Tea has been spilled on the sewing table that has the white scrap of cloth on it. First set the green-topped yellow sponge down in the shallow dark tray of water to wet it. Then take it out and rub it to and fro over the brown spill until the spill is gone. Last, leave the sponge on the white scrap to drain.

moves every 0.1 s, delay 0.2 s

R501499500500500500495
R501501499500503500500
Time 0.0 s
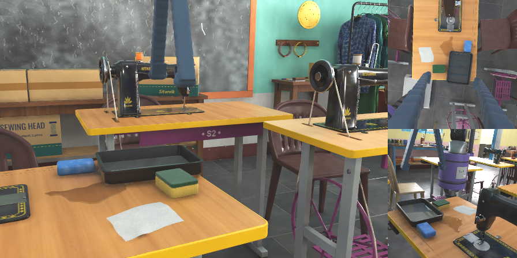C512 R486519468500600500465500594190e567359421

R501504496500506500490
R502509493499511500500
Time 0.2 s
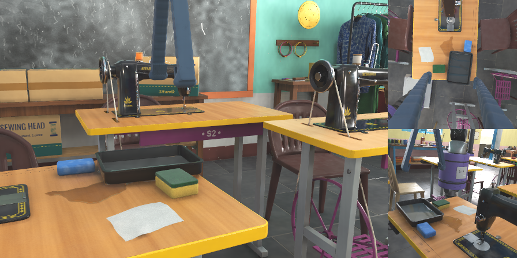C512 R486519467500600500466500594185e567359421

R503513490499516500491
R503515489500518500500
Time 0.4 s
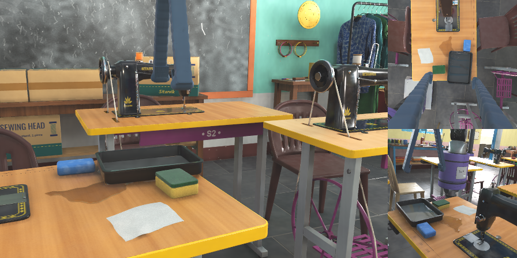C512 R486520466500600500471500596175e567359421

R502515489500518500490
R503516489500518500500
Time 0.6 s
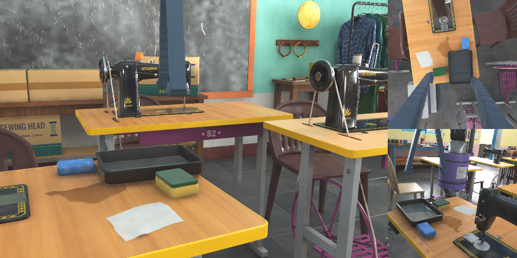C512 R486524464500600500484500599166e566359421

R503516489500518501491
R503516487500518501500
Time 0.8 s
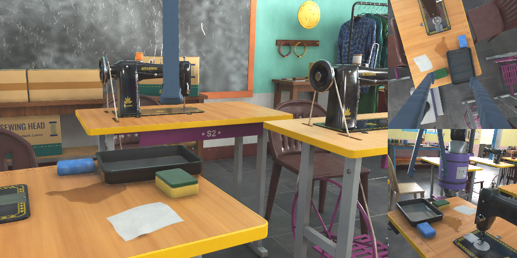C512 R487527462500600500498500600156e565360420

R503515488500518500491
R503516489500518500500
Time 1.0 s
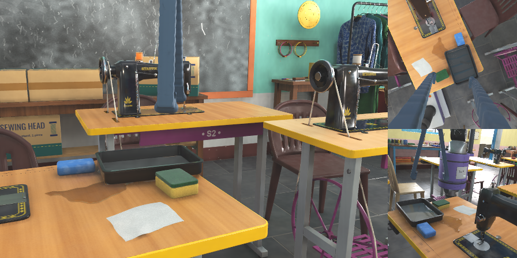C512 R487531459500600500512500599147e564360419

R502515489500518500490
R503515489499518500500
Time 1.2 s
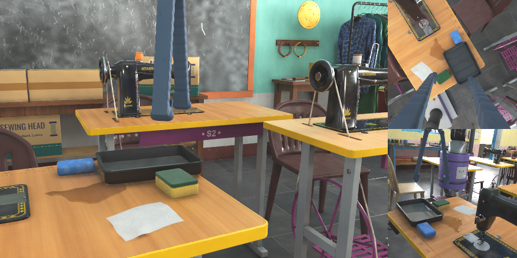C512 R488535456500600500526500597138e563361418

R502515489499518500491
R503516488500518500500
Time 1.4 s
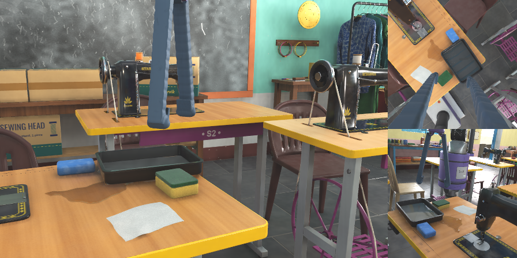C512 R488538454500600501536499593128e562362418

R503515488500518500491
R503515489500518500500
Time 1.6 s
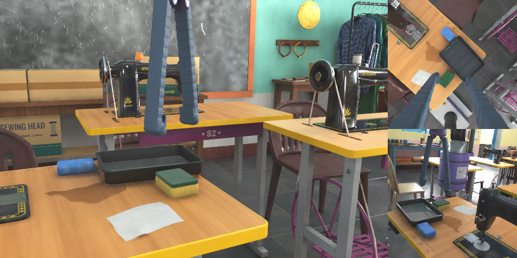C512 R489542452500600500548500588119e560363417

R503516489500518500490
R503515488500518501500
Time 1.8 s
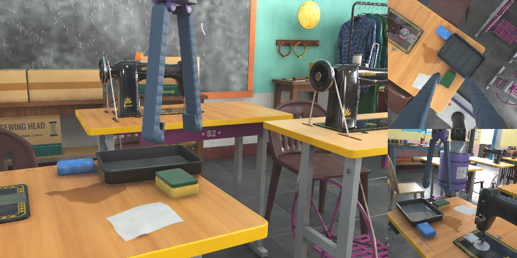C512 R489546449500600500563499578110e559364417

R503515489500518501493
R503514490499517500500
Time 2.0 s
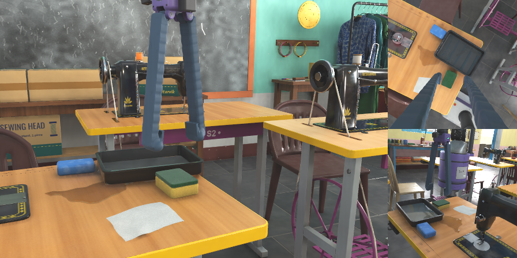C512 R490550446501600500573499568100e557365416

R502512491499515500500
R502509494500510500500
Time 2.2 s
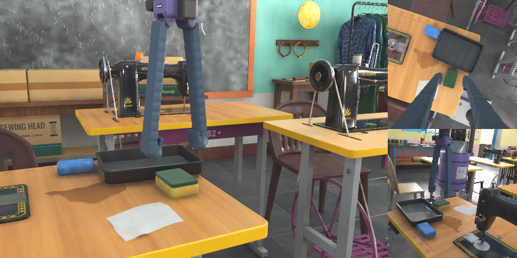C512 R490553444500600501581500558093e556366415

R502504497500505500500
hold
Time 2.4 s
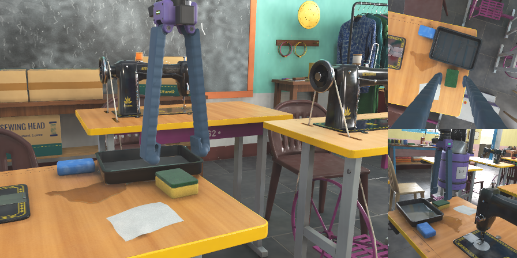C512 R490556442500600500586500551093e554367415

hold
hold
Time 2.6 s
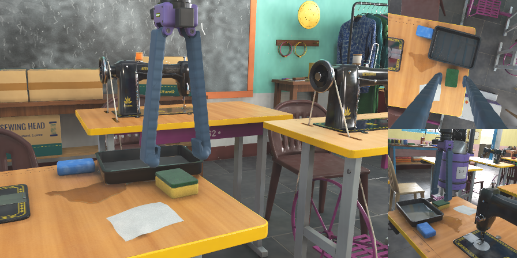C512 R491557442501600500589499547093e554368415

hold
hold
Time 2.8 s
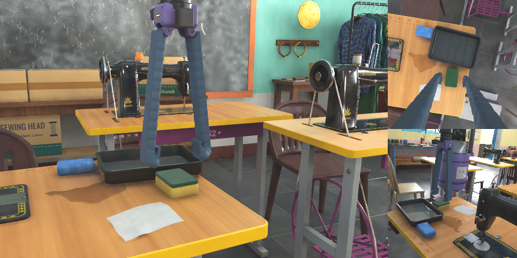C512 R491557442500600500588500547093e554368415

R501498500
R501497500
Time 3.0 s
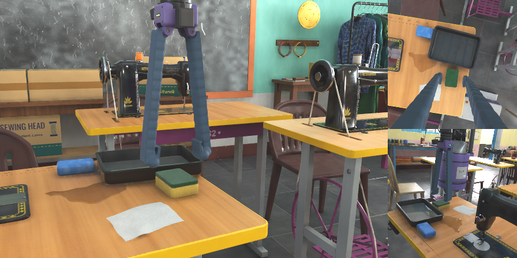C512 R491557442500600500588500547093e554368415

hold
hold
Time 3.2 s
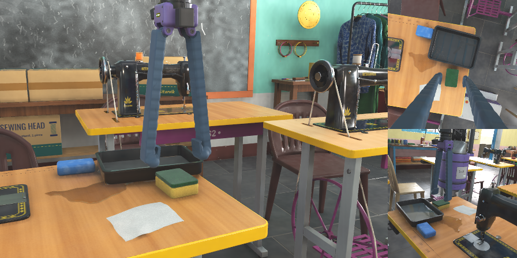C512 R491557442500600500588500547093e554368415

hold
R501506499
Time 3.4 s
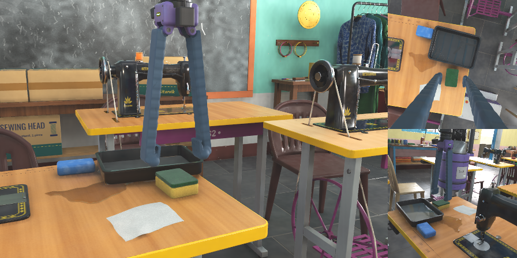C512 R491557442500600500588500547093e554368415

R501514499
R501520499
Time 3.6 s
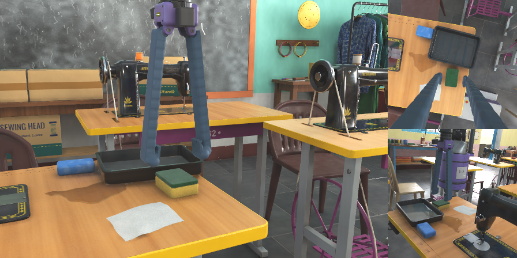C512 R491557442500600500588500547093e554368415

R501522499500500501500
R502520498
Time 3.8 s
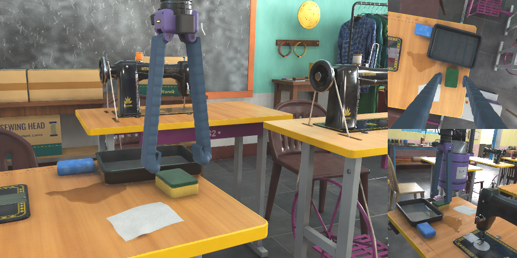C512 R491561441501600500588499547093e552369415

R502515499
R502507499
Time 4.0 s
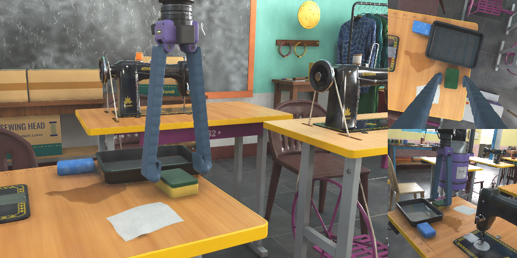C512 R491566441500600500588500547093e550372416

hold
hold
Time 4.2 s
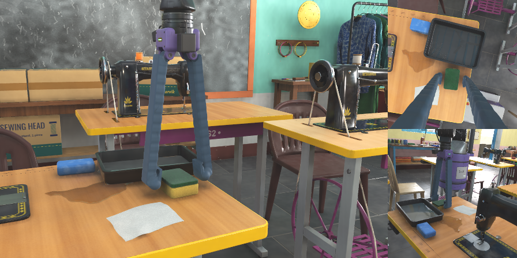C512 R492569440500600500588500547093e549374417

R500499500500500500460
R500499501500500500460
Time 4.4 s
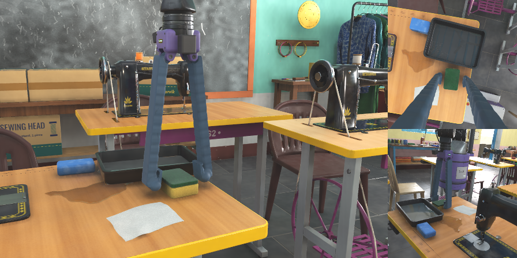C512 R492569441500600500588500547093e548375417

R501499500500500500460
R501498500500500500477
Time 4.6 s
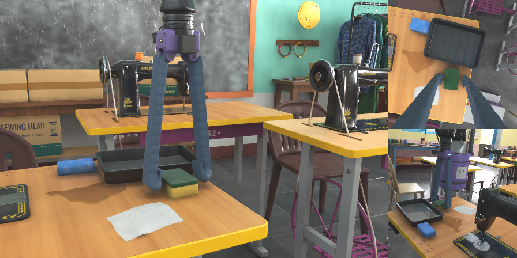C512 R491570441500600500588500547082e548375417

hold
hold
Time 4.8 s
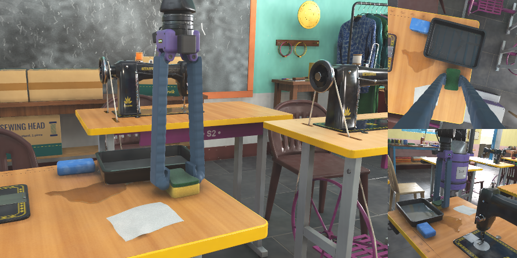C512 R492569441500600500588500547049e548375417

hold
hold
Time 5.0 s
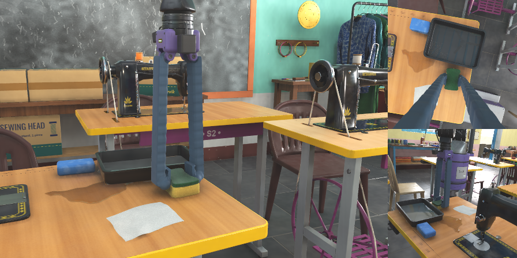C512 R492569441500600500588500547048e548375417

R501488499
R500477500
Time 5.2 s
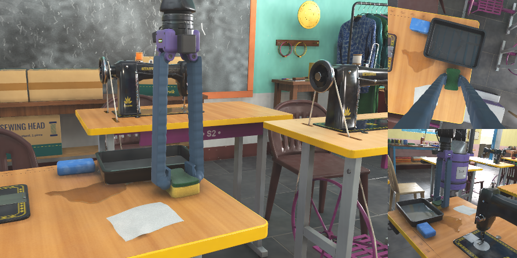C512 R492569441500600500588500547048e548375417

R496468508500501500500
R490468519500502500500
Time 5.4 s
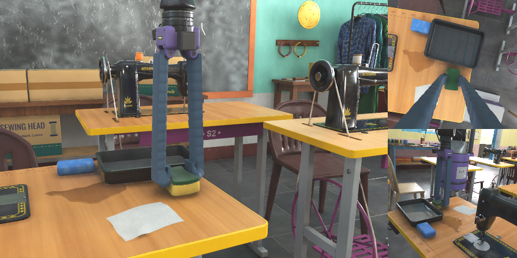C512 R491566440500600500588500547048e549373416

R484480531
R480493539500501500500
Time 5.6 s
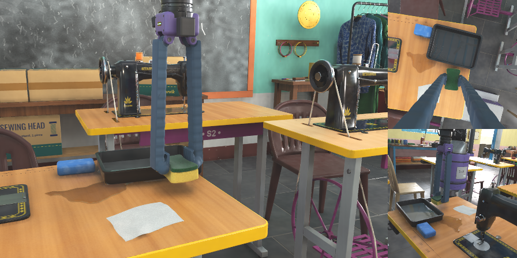C512 R490559443500600500589500546048e552370416

R477501543500501500500
R478502543500502500500
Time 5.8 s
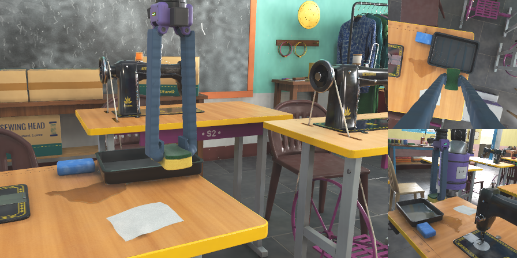C512 R486556450500600500589500545048e553370418

R479501542
R479502542501501501500
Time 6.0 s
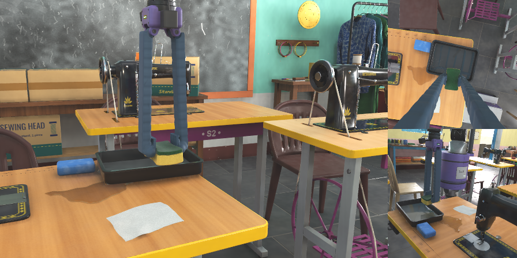C512 R481557459501600499590500544048e551375423

R482501533
R488500524
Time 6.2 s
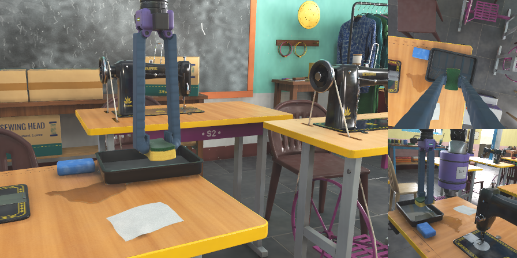C512 R476557469501600499590500543048e549381429

R494500512
R498499504
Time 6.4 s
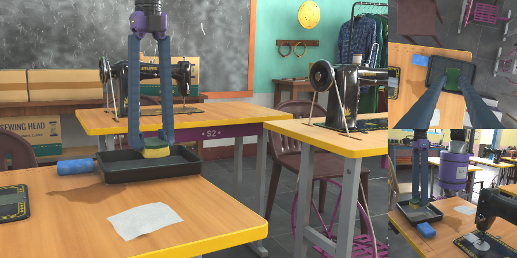C512 R473558474501600498590500543048e547386433

hold
R501498500501501501500
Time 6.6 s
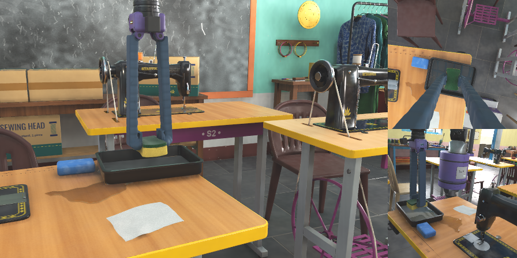C512 R472558477501600499590500543048e546388435

hold
hold
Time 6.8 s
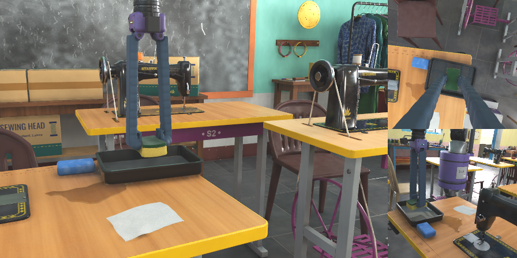C512 R472558477500600500590500543048e547388434

R500505500
R499512500
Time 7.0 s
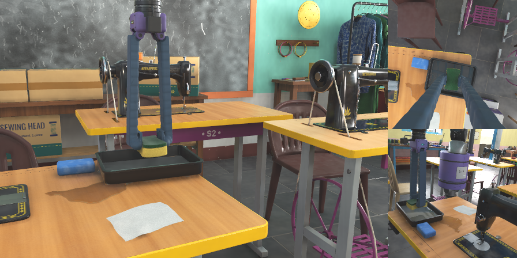C512 R472558477500600500591500542048e547387434

R499518500
R499519500
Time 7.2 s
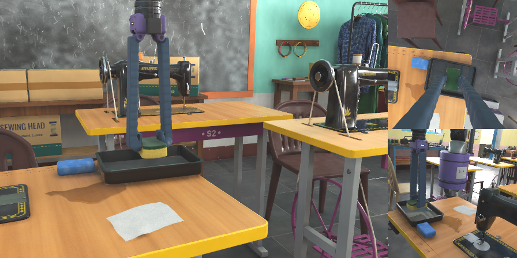C512 R472560477500600500591500542048e547388434

R499515500
R500510500500500500534
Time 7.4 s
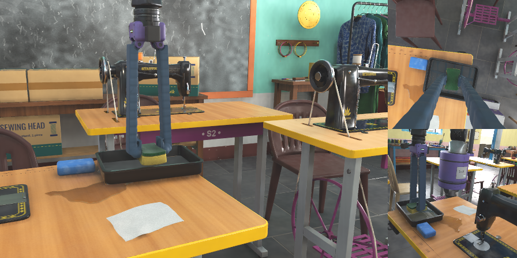C512 R471564477500600500591500542048e545390435

R501505500
hold
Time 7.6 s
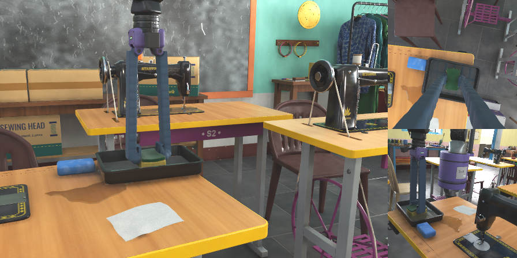C512 R471568477500600500591500542049e544393435

hold
hold
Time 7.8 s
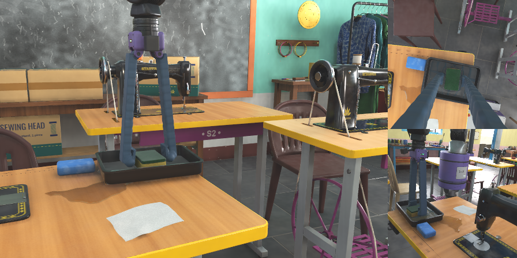C512 R471569477500600500591500542082e543394436

hold
R504498492
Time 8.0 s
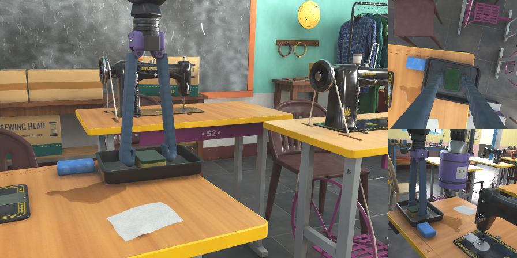C512 R471569477500600500591500542082e543394436

R507498485500500500465
R506498488
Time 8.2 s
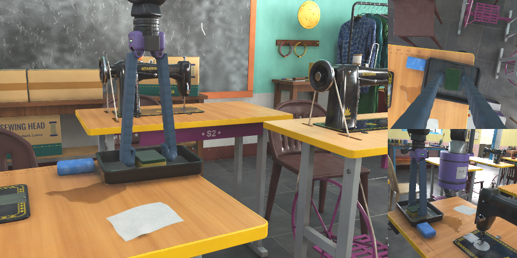C512 R471569477500600500591500542082e543394436

hold
hold
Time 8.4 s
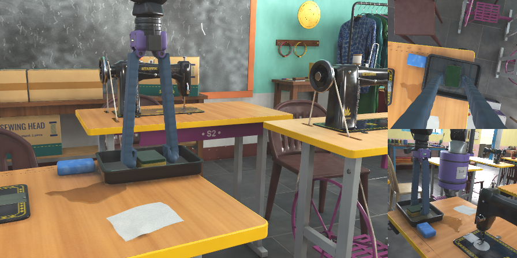C512 R473568473500600500591500542075e544392434

R501499501500500500496
hold
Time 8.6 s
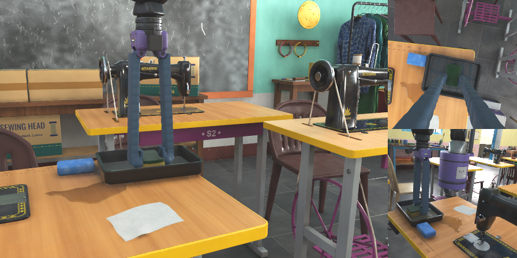C512 R473568473500600500591500542049e544391433

R501498500500500500490
R500487499500500500490
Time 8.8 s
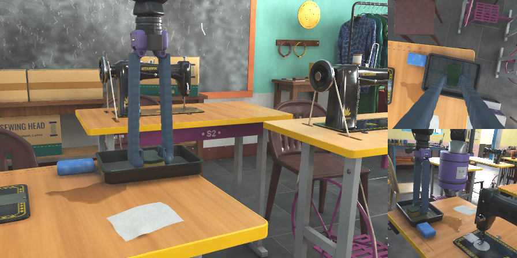C512 R473568473500600500591500542047e544391433

R497475497499501500507
R488469487
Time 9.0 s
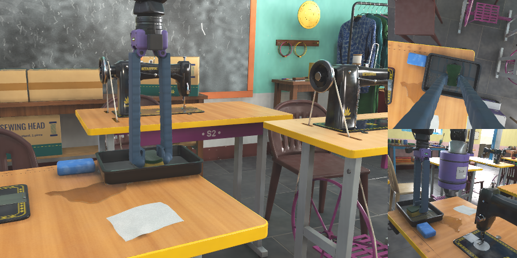C512 R473567473500600500591500542039e544390433

R477472476500502500500
R468483467
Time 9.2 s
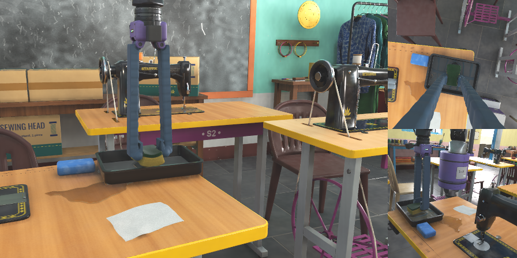C512 R472561472500600500591501541047e545388432

R465493463500501499500
R464499463499501500500
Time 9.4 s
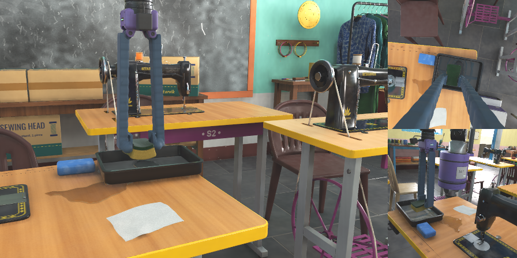C512 R468557467499600500591501541048e545386428

R463499462499501501500
R463498462500502501500
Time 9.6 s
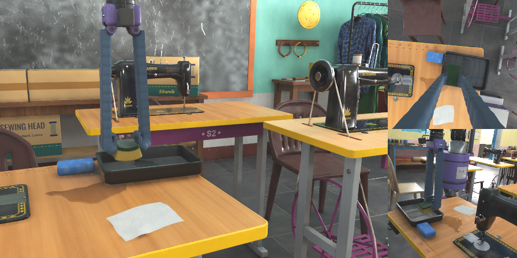C512 R458556457501600500592499540048e540388423

R464499462
R464501462499501501500
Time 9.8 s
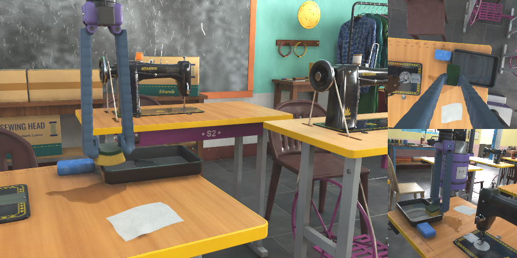C512 R450556449501600500592499539048e536392418

R466505465499501502500
R473518472499502502500
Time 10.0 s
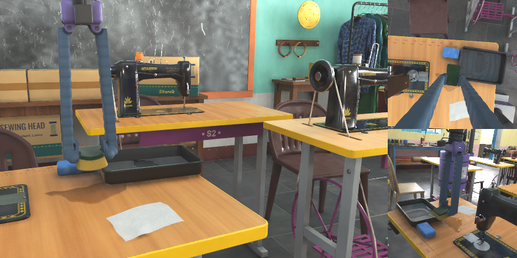C512 R441556441501600501593498538048e531396413

R482531480
R491531491
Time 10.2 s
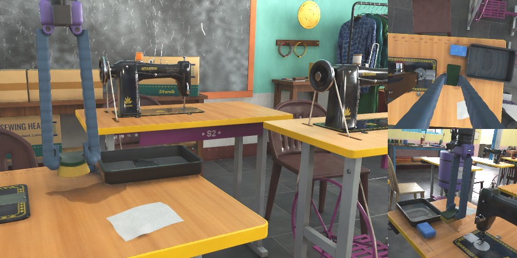C512 R434558433501600501593499537048e527402408

R498521498
R501508501
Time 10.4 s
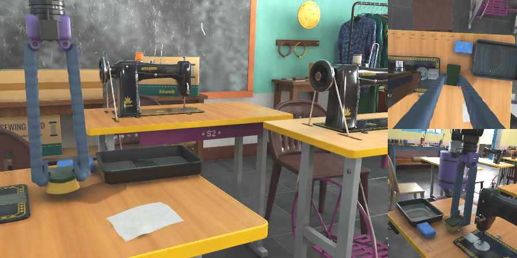C512 R431566430502600500593498536048e523409406

R501503501
hold
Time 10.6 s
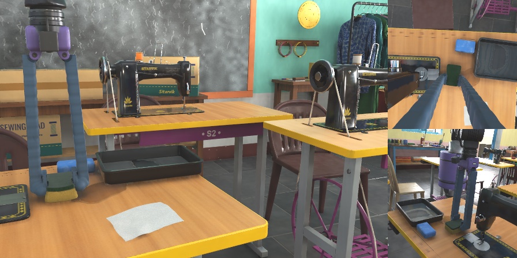C512 R431569429501600500593499536048e522412406

hold
R510500504
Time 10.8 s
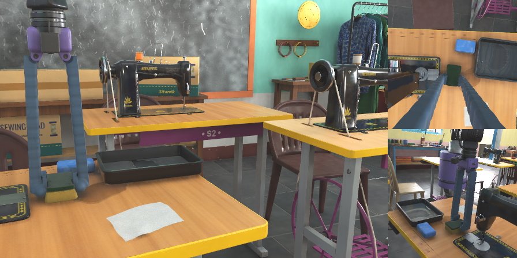C512 R431570429500600500593500536048e522411406

R519501507
R530500512
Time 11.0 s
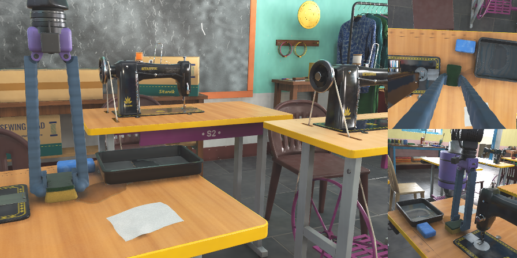C512 R431570430500600500593500536048e522411406

R536500514
R533499512500501499500
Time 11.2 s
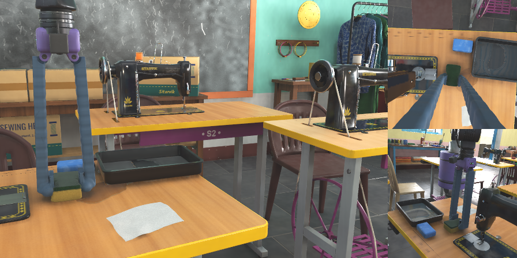C512 R435570431499600500593501536048e524408407

R523500509
R505500502
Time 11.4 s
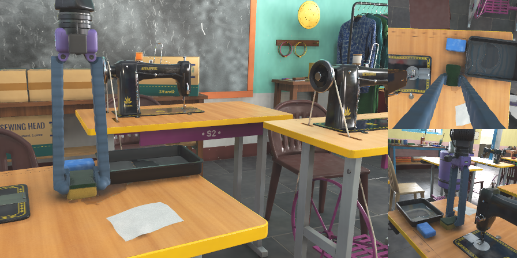C512 R443570434499600500593501536048e527402409

R488500495
R472500489
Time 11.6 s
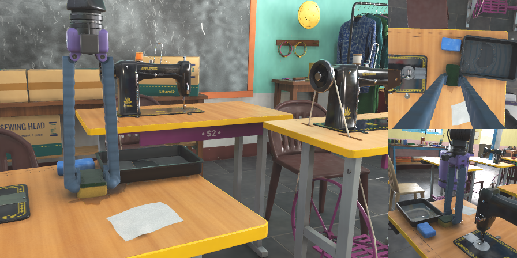C512 R446570435499600500594501535048e530398411

R463500486
R466500487
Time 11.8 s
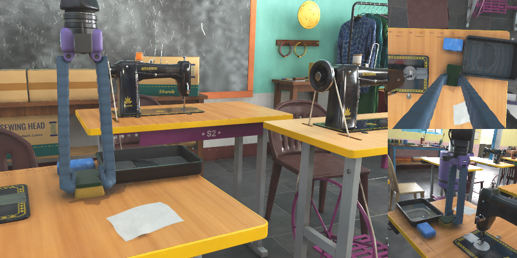C512 R442570434500600500594500535048e528401410

R476500490
R495500498
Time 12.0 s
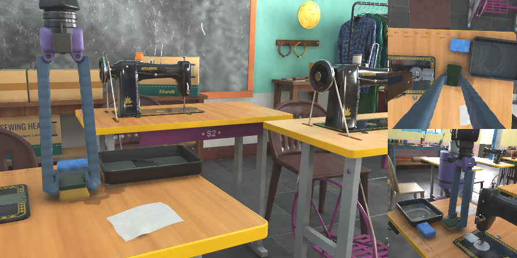C512 R434570431501600500594499535048e524407408

R513500505
R529499511
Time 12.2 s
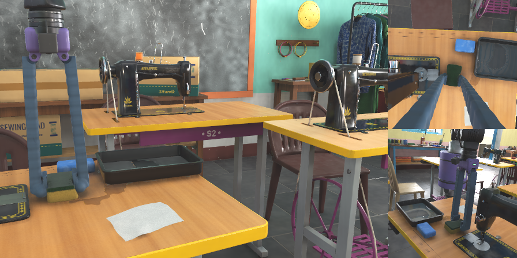C512 R430570429501600500594499535048e522413406

R538499515
R536499514
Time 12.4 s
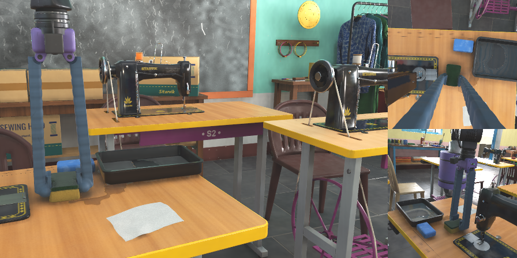C512 R434570431500600500594500535048e523410407

R526500508
R510500492
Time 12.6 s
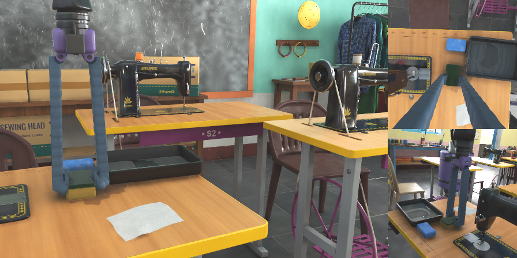C512 R442570434499600500594501535048e527403409

R498500476
R493499467
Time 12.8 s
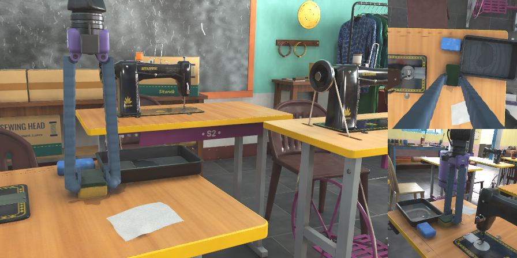C512 R447570435499600500594501535048e530398410

R494500469
R505500485
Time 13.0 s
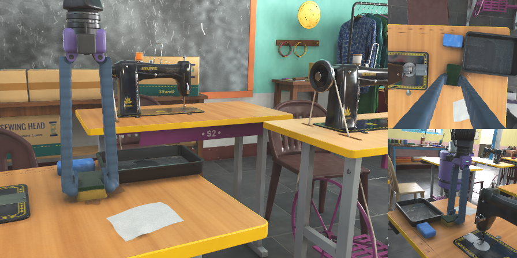C512 R446570429499600500594501535048e529398408

R518499502
R533499515
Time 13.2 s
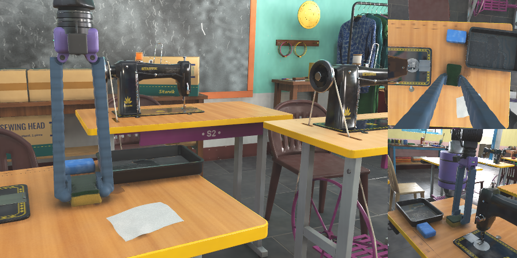C512 R445570423500600501594500535048e528398404

R543500520
R538499518
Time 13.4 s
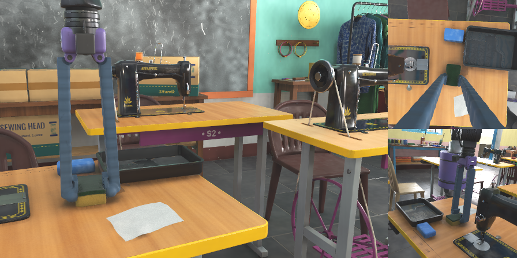C512 R450570425500600500594500535048e530395404

R526499513
R505500503
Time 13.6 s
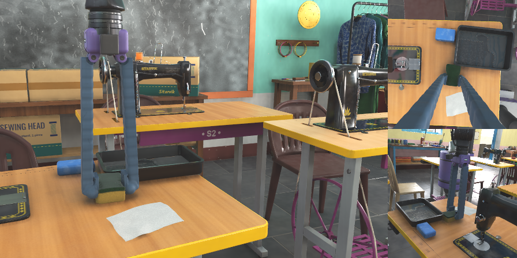C512 R459570429499600500594501535048e534390407

R485500493
R467500483
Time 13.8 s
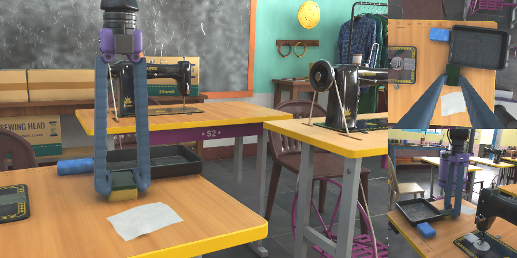C512 R463570431499600500594501535048e536387409

R457500479
R461500481
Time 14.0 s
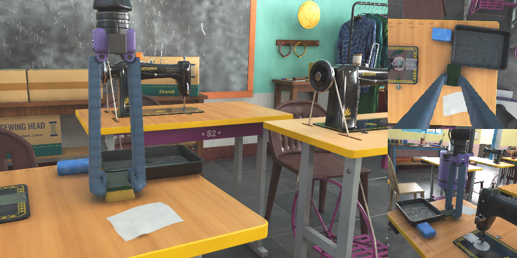C512 R460570430499600499594501535048e535388408

R472500486
R493499496
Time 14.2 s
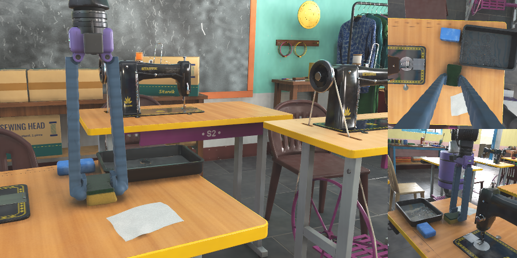C512 R450570425501600500594499535048e531394405

R513499507
R532499516
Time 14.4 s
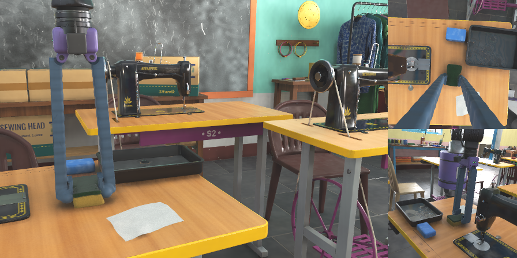C512 R446570423502600500594498535048e528398403

R542499521
R538499519
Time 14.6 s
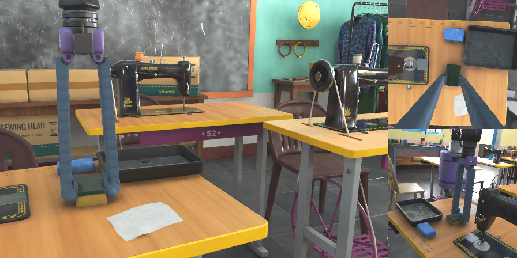C512 R450570425500600500594500535048e529396404

R527500513
R505500502
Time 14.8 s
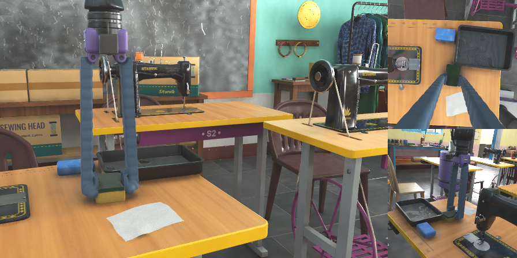C512 R459570429499600500594501535048e534390407

R485500492
R466500483
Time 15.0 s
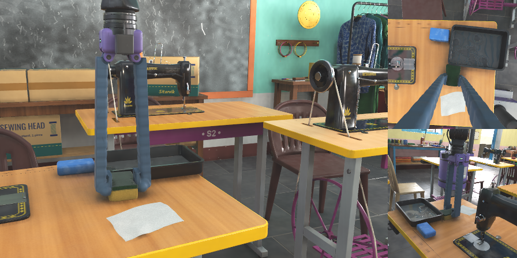C512 R463570432499600499594501535048e536387409

R456500478
R460500481
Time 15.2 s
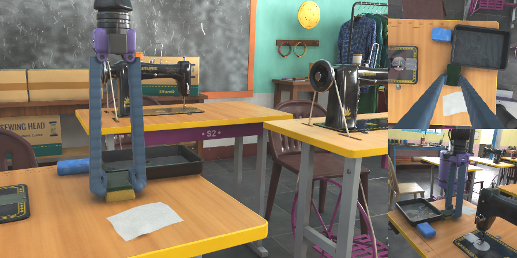C512 R459570429500600499594500535048e535388408

R471500486
R484499492
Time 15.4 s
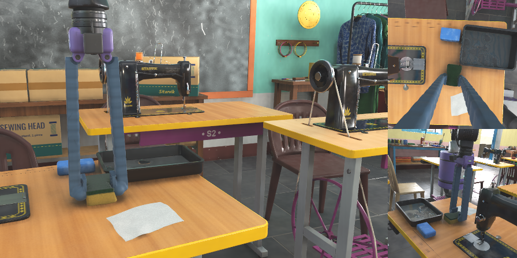C512 R450570425501600500594499535048e531394405

hold
R497499498
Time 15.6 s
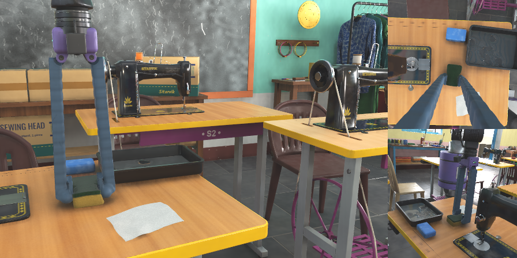C512 R446570423502600500594498535048e528398403

hold
hold
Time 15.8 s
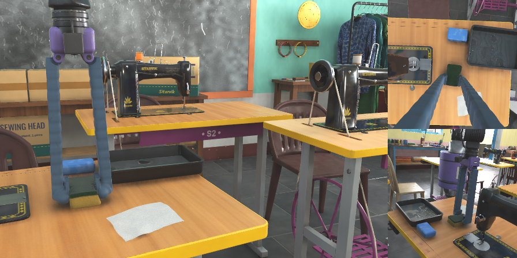C512 R444570422501600500594499535048e527399403

R501488498500497501500
R506478495500494501500
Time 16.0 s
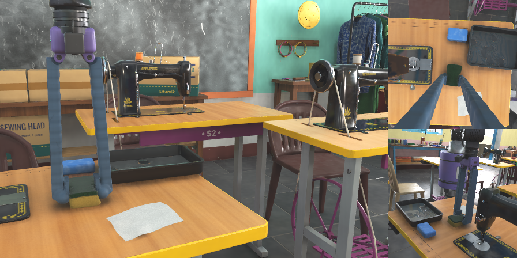C512 R444570422501600500594499535048e527398403

R520477487500492500500
R535485480500491500500
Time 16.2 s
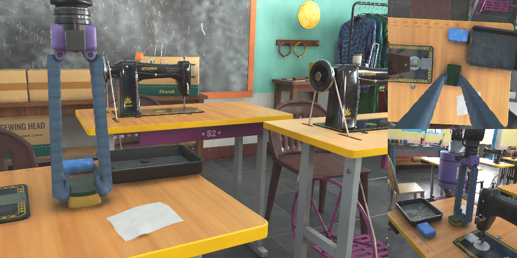C512 R445567422500600500593500538048e528397402

R542493476500490500500
R545495475500490499500
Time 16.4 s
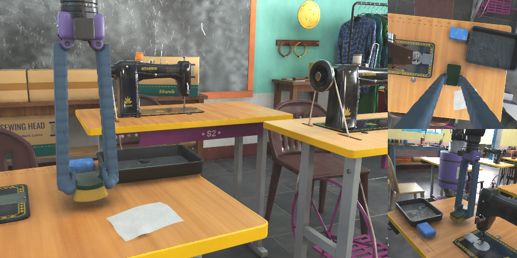C512 R450564418500600500590500544048e531391401

R544498475499491498500
R543499476499491498500
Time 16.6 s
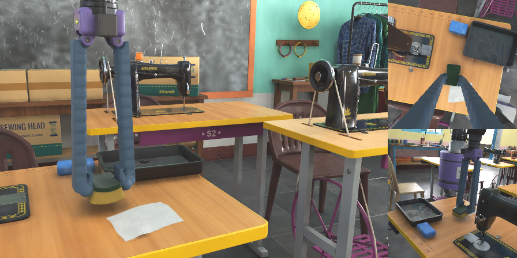C512 R460563413498600501586501550048e536383398

R541503478499491498500
R535508480500491498500
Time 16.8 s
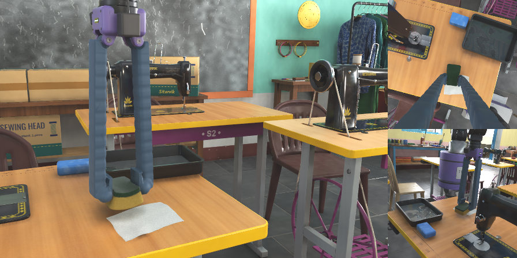C512 R469563407499600500583501556048e540376395

R521514488500494498500
R508515496499497498500
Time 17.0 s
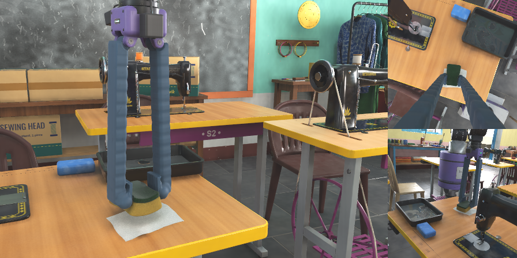C512 R478564403499600500579501562048e543372392

R502509501
R500502501
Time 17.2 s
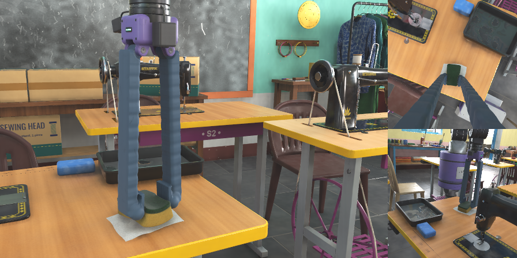C512 R481567400499600501576500565048e543372390

hold
hold
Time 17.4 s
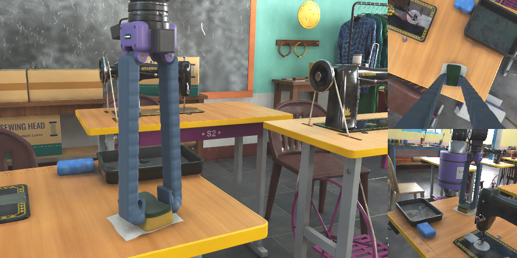C512 R481569401500600500576500565048e542374391

hold
R501499500500500501540
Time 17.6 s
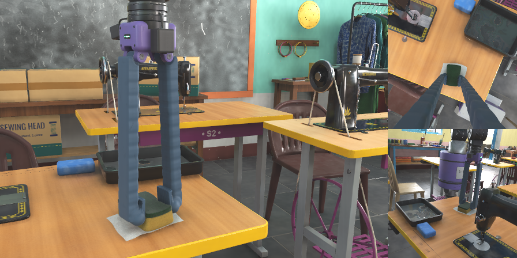C512 R481569401500600500576500565048e542374391

R501500501500500501540
R501499501500500500538
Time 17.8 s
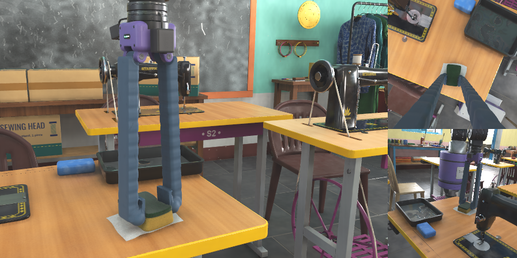C512 R481569401500600500576500565048e542374391

hold
R500496500
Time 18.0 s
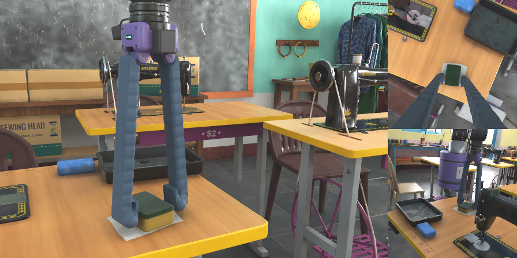C512 R482569401500600500576500565089e542374391

R500486500
R501474500500500500511
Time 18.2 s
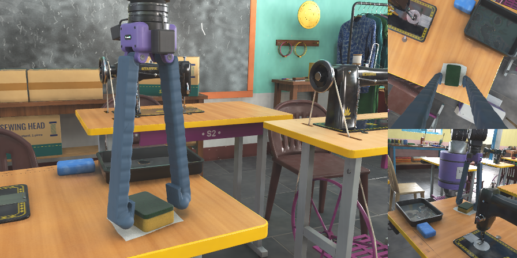C512 R481569401500600500576500565093e542374391

R501461500
R501453500500500500517
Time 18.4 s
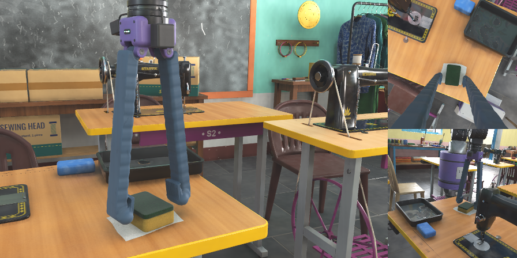C512 R481566401500600500576500565098e543373391

R500449500
R501450500500500499510
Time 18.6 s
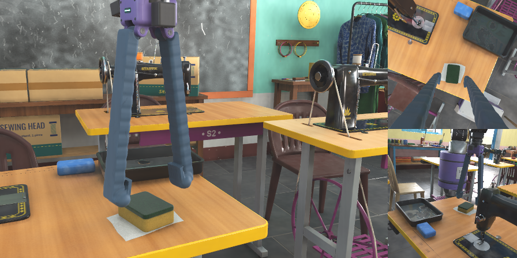C512 R481557401499600500576500565109e547368390

R501458500
R501470500
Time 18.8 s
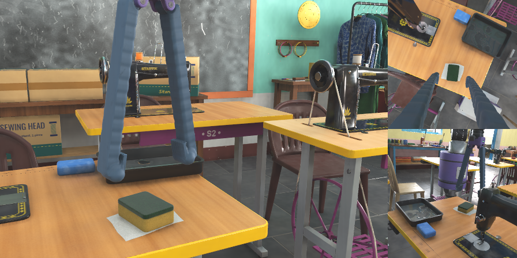C512 R481546401499600500576501565126e553362389

R500484500
hold
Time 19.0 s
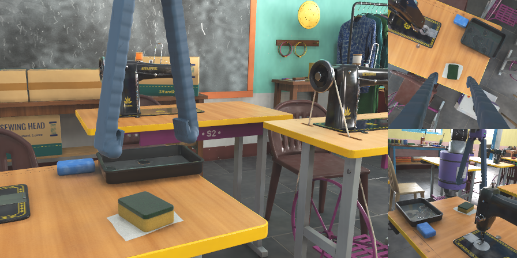C512 R482538401499600500576500565129e558357388

hold
hold
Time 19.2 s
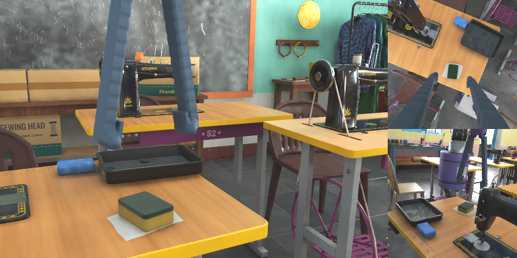C512 R481535401500600500576500565129e560355388

hold
hold
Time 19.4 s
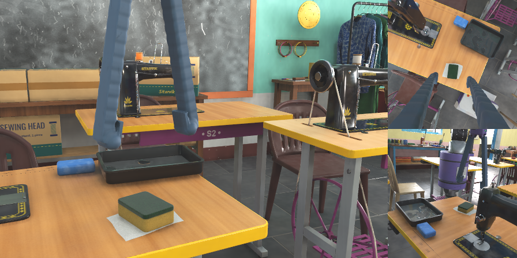C512 R481535401500600500576500565129e559356388

hold
hold
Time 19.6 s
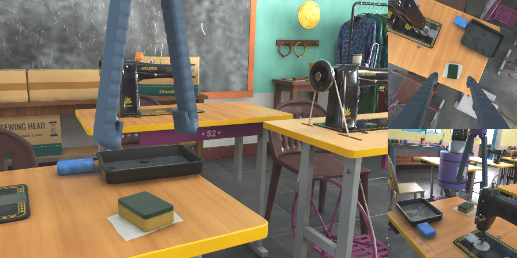C512 R481535401500600500576500565129e559356388

hold
hold
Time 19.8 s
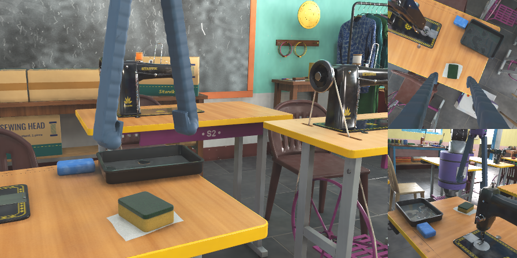C512 R481535401500600500576500565129e559356388

hold
hold
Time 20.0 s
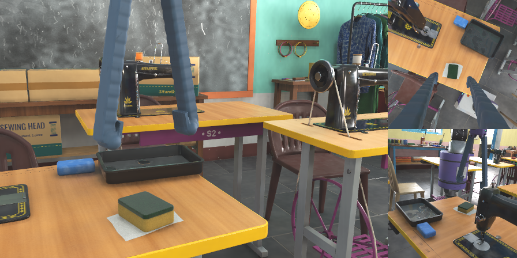C512 R481535401500600500576500565129e559356388

hold
hold
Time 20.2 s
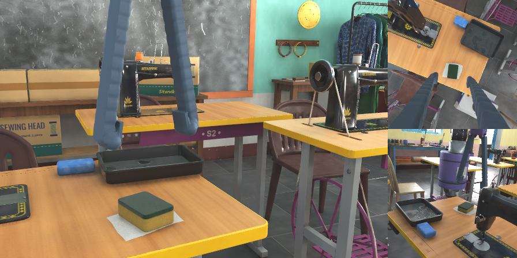C512 R481535401500600500576500565129e559356388

hold
hold
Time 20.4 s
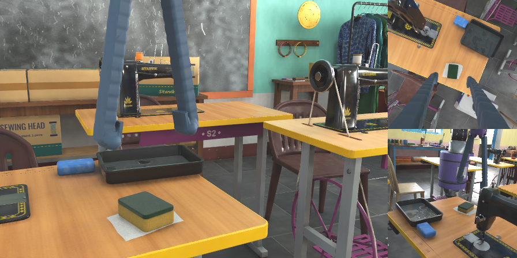C512 R481535401500600500576500565129e559356388

hold
hold
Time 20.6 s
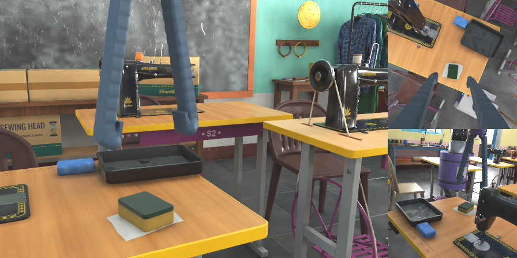C512 R481535401500600500576500565129e559356388

done
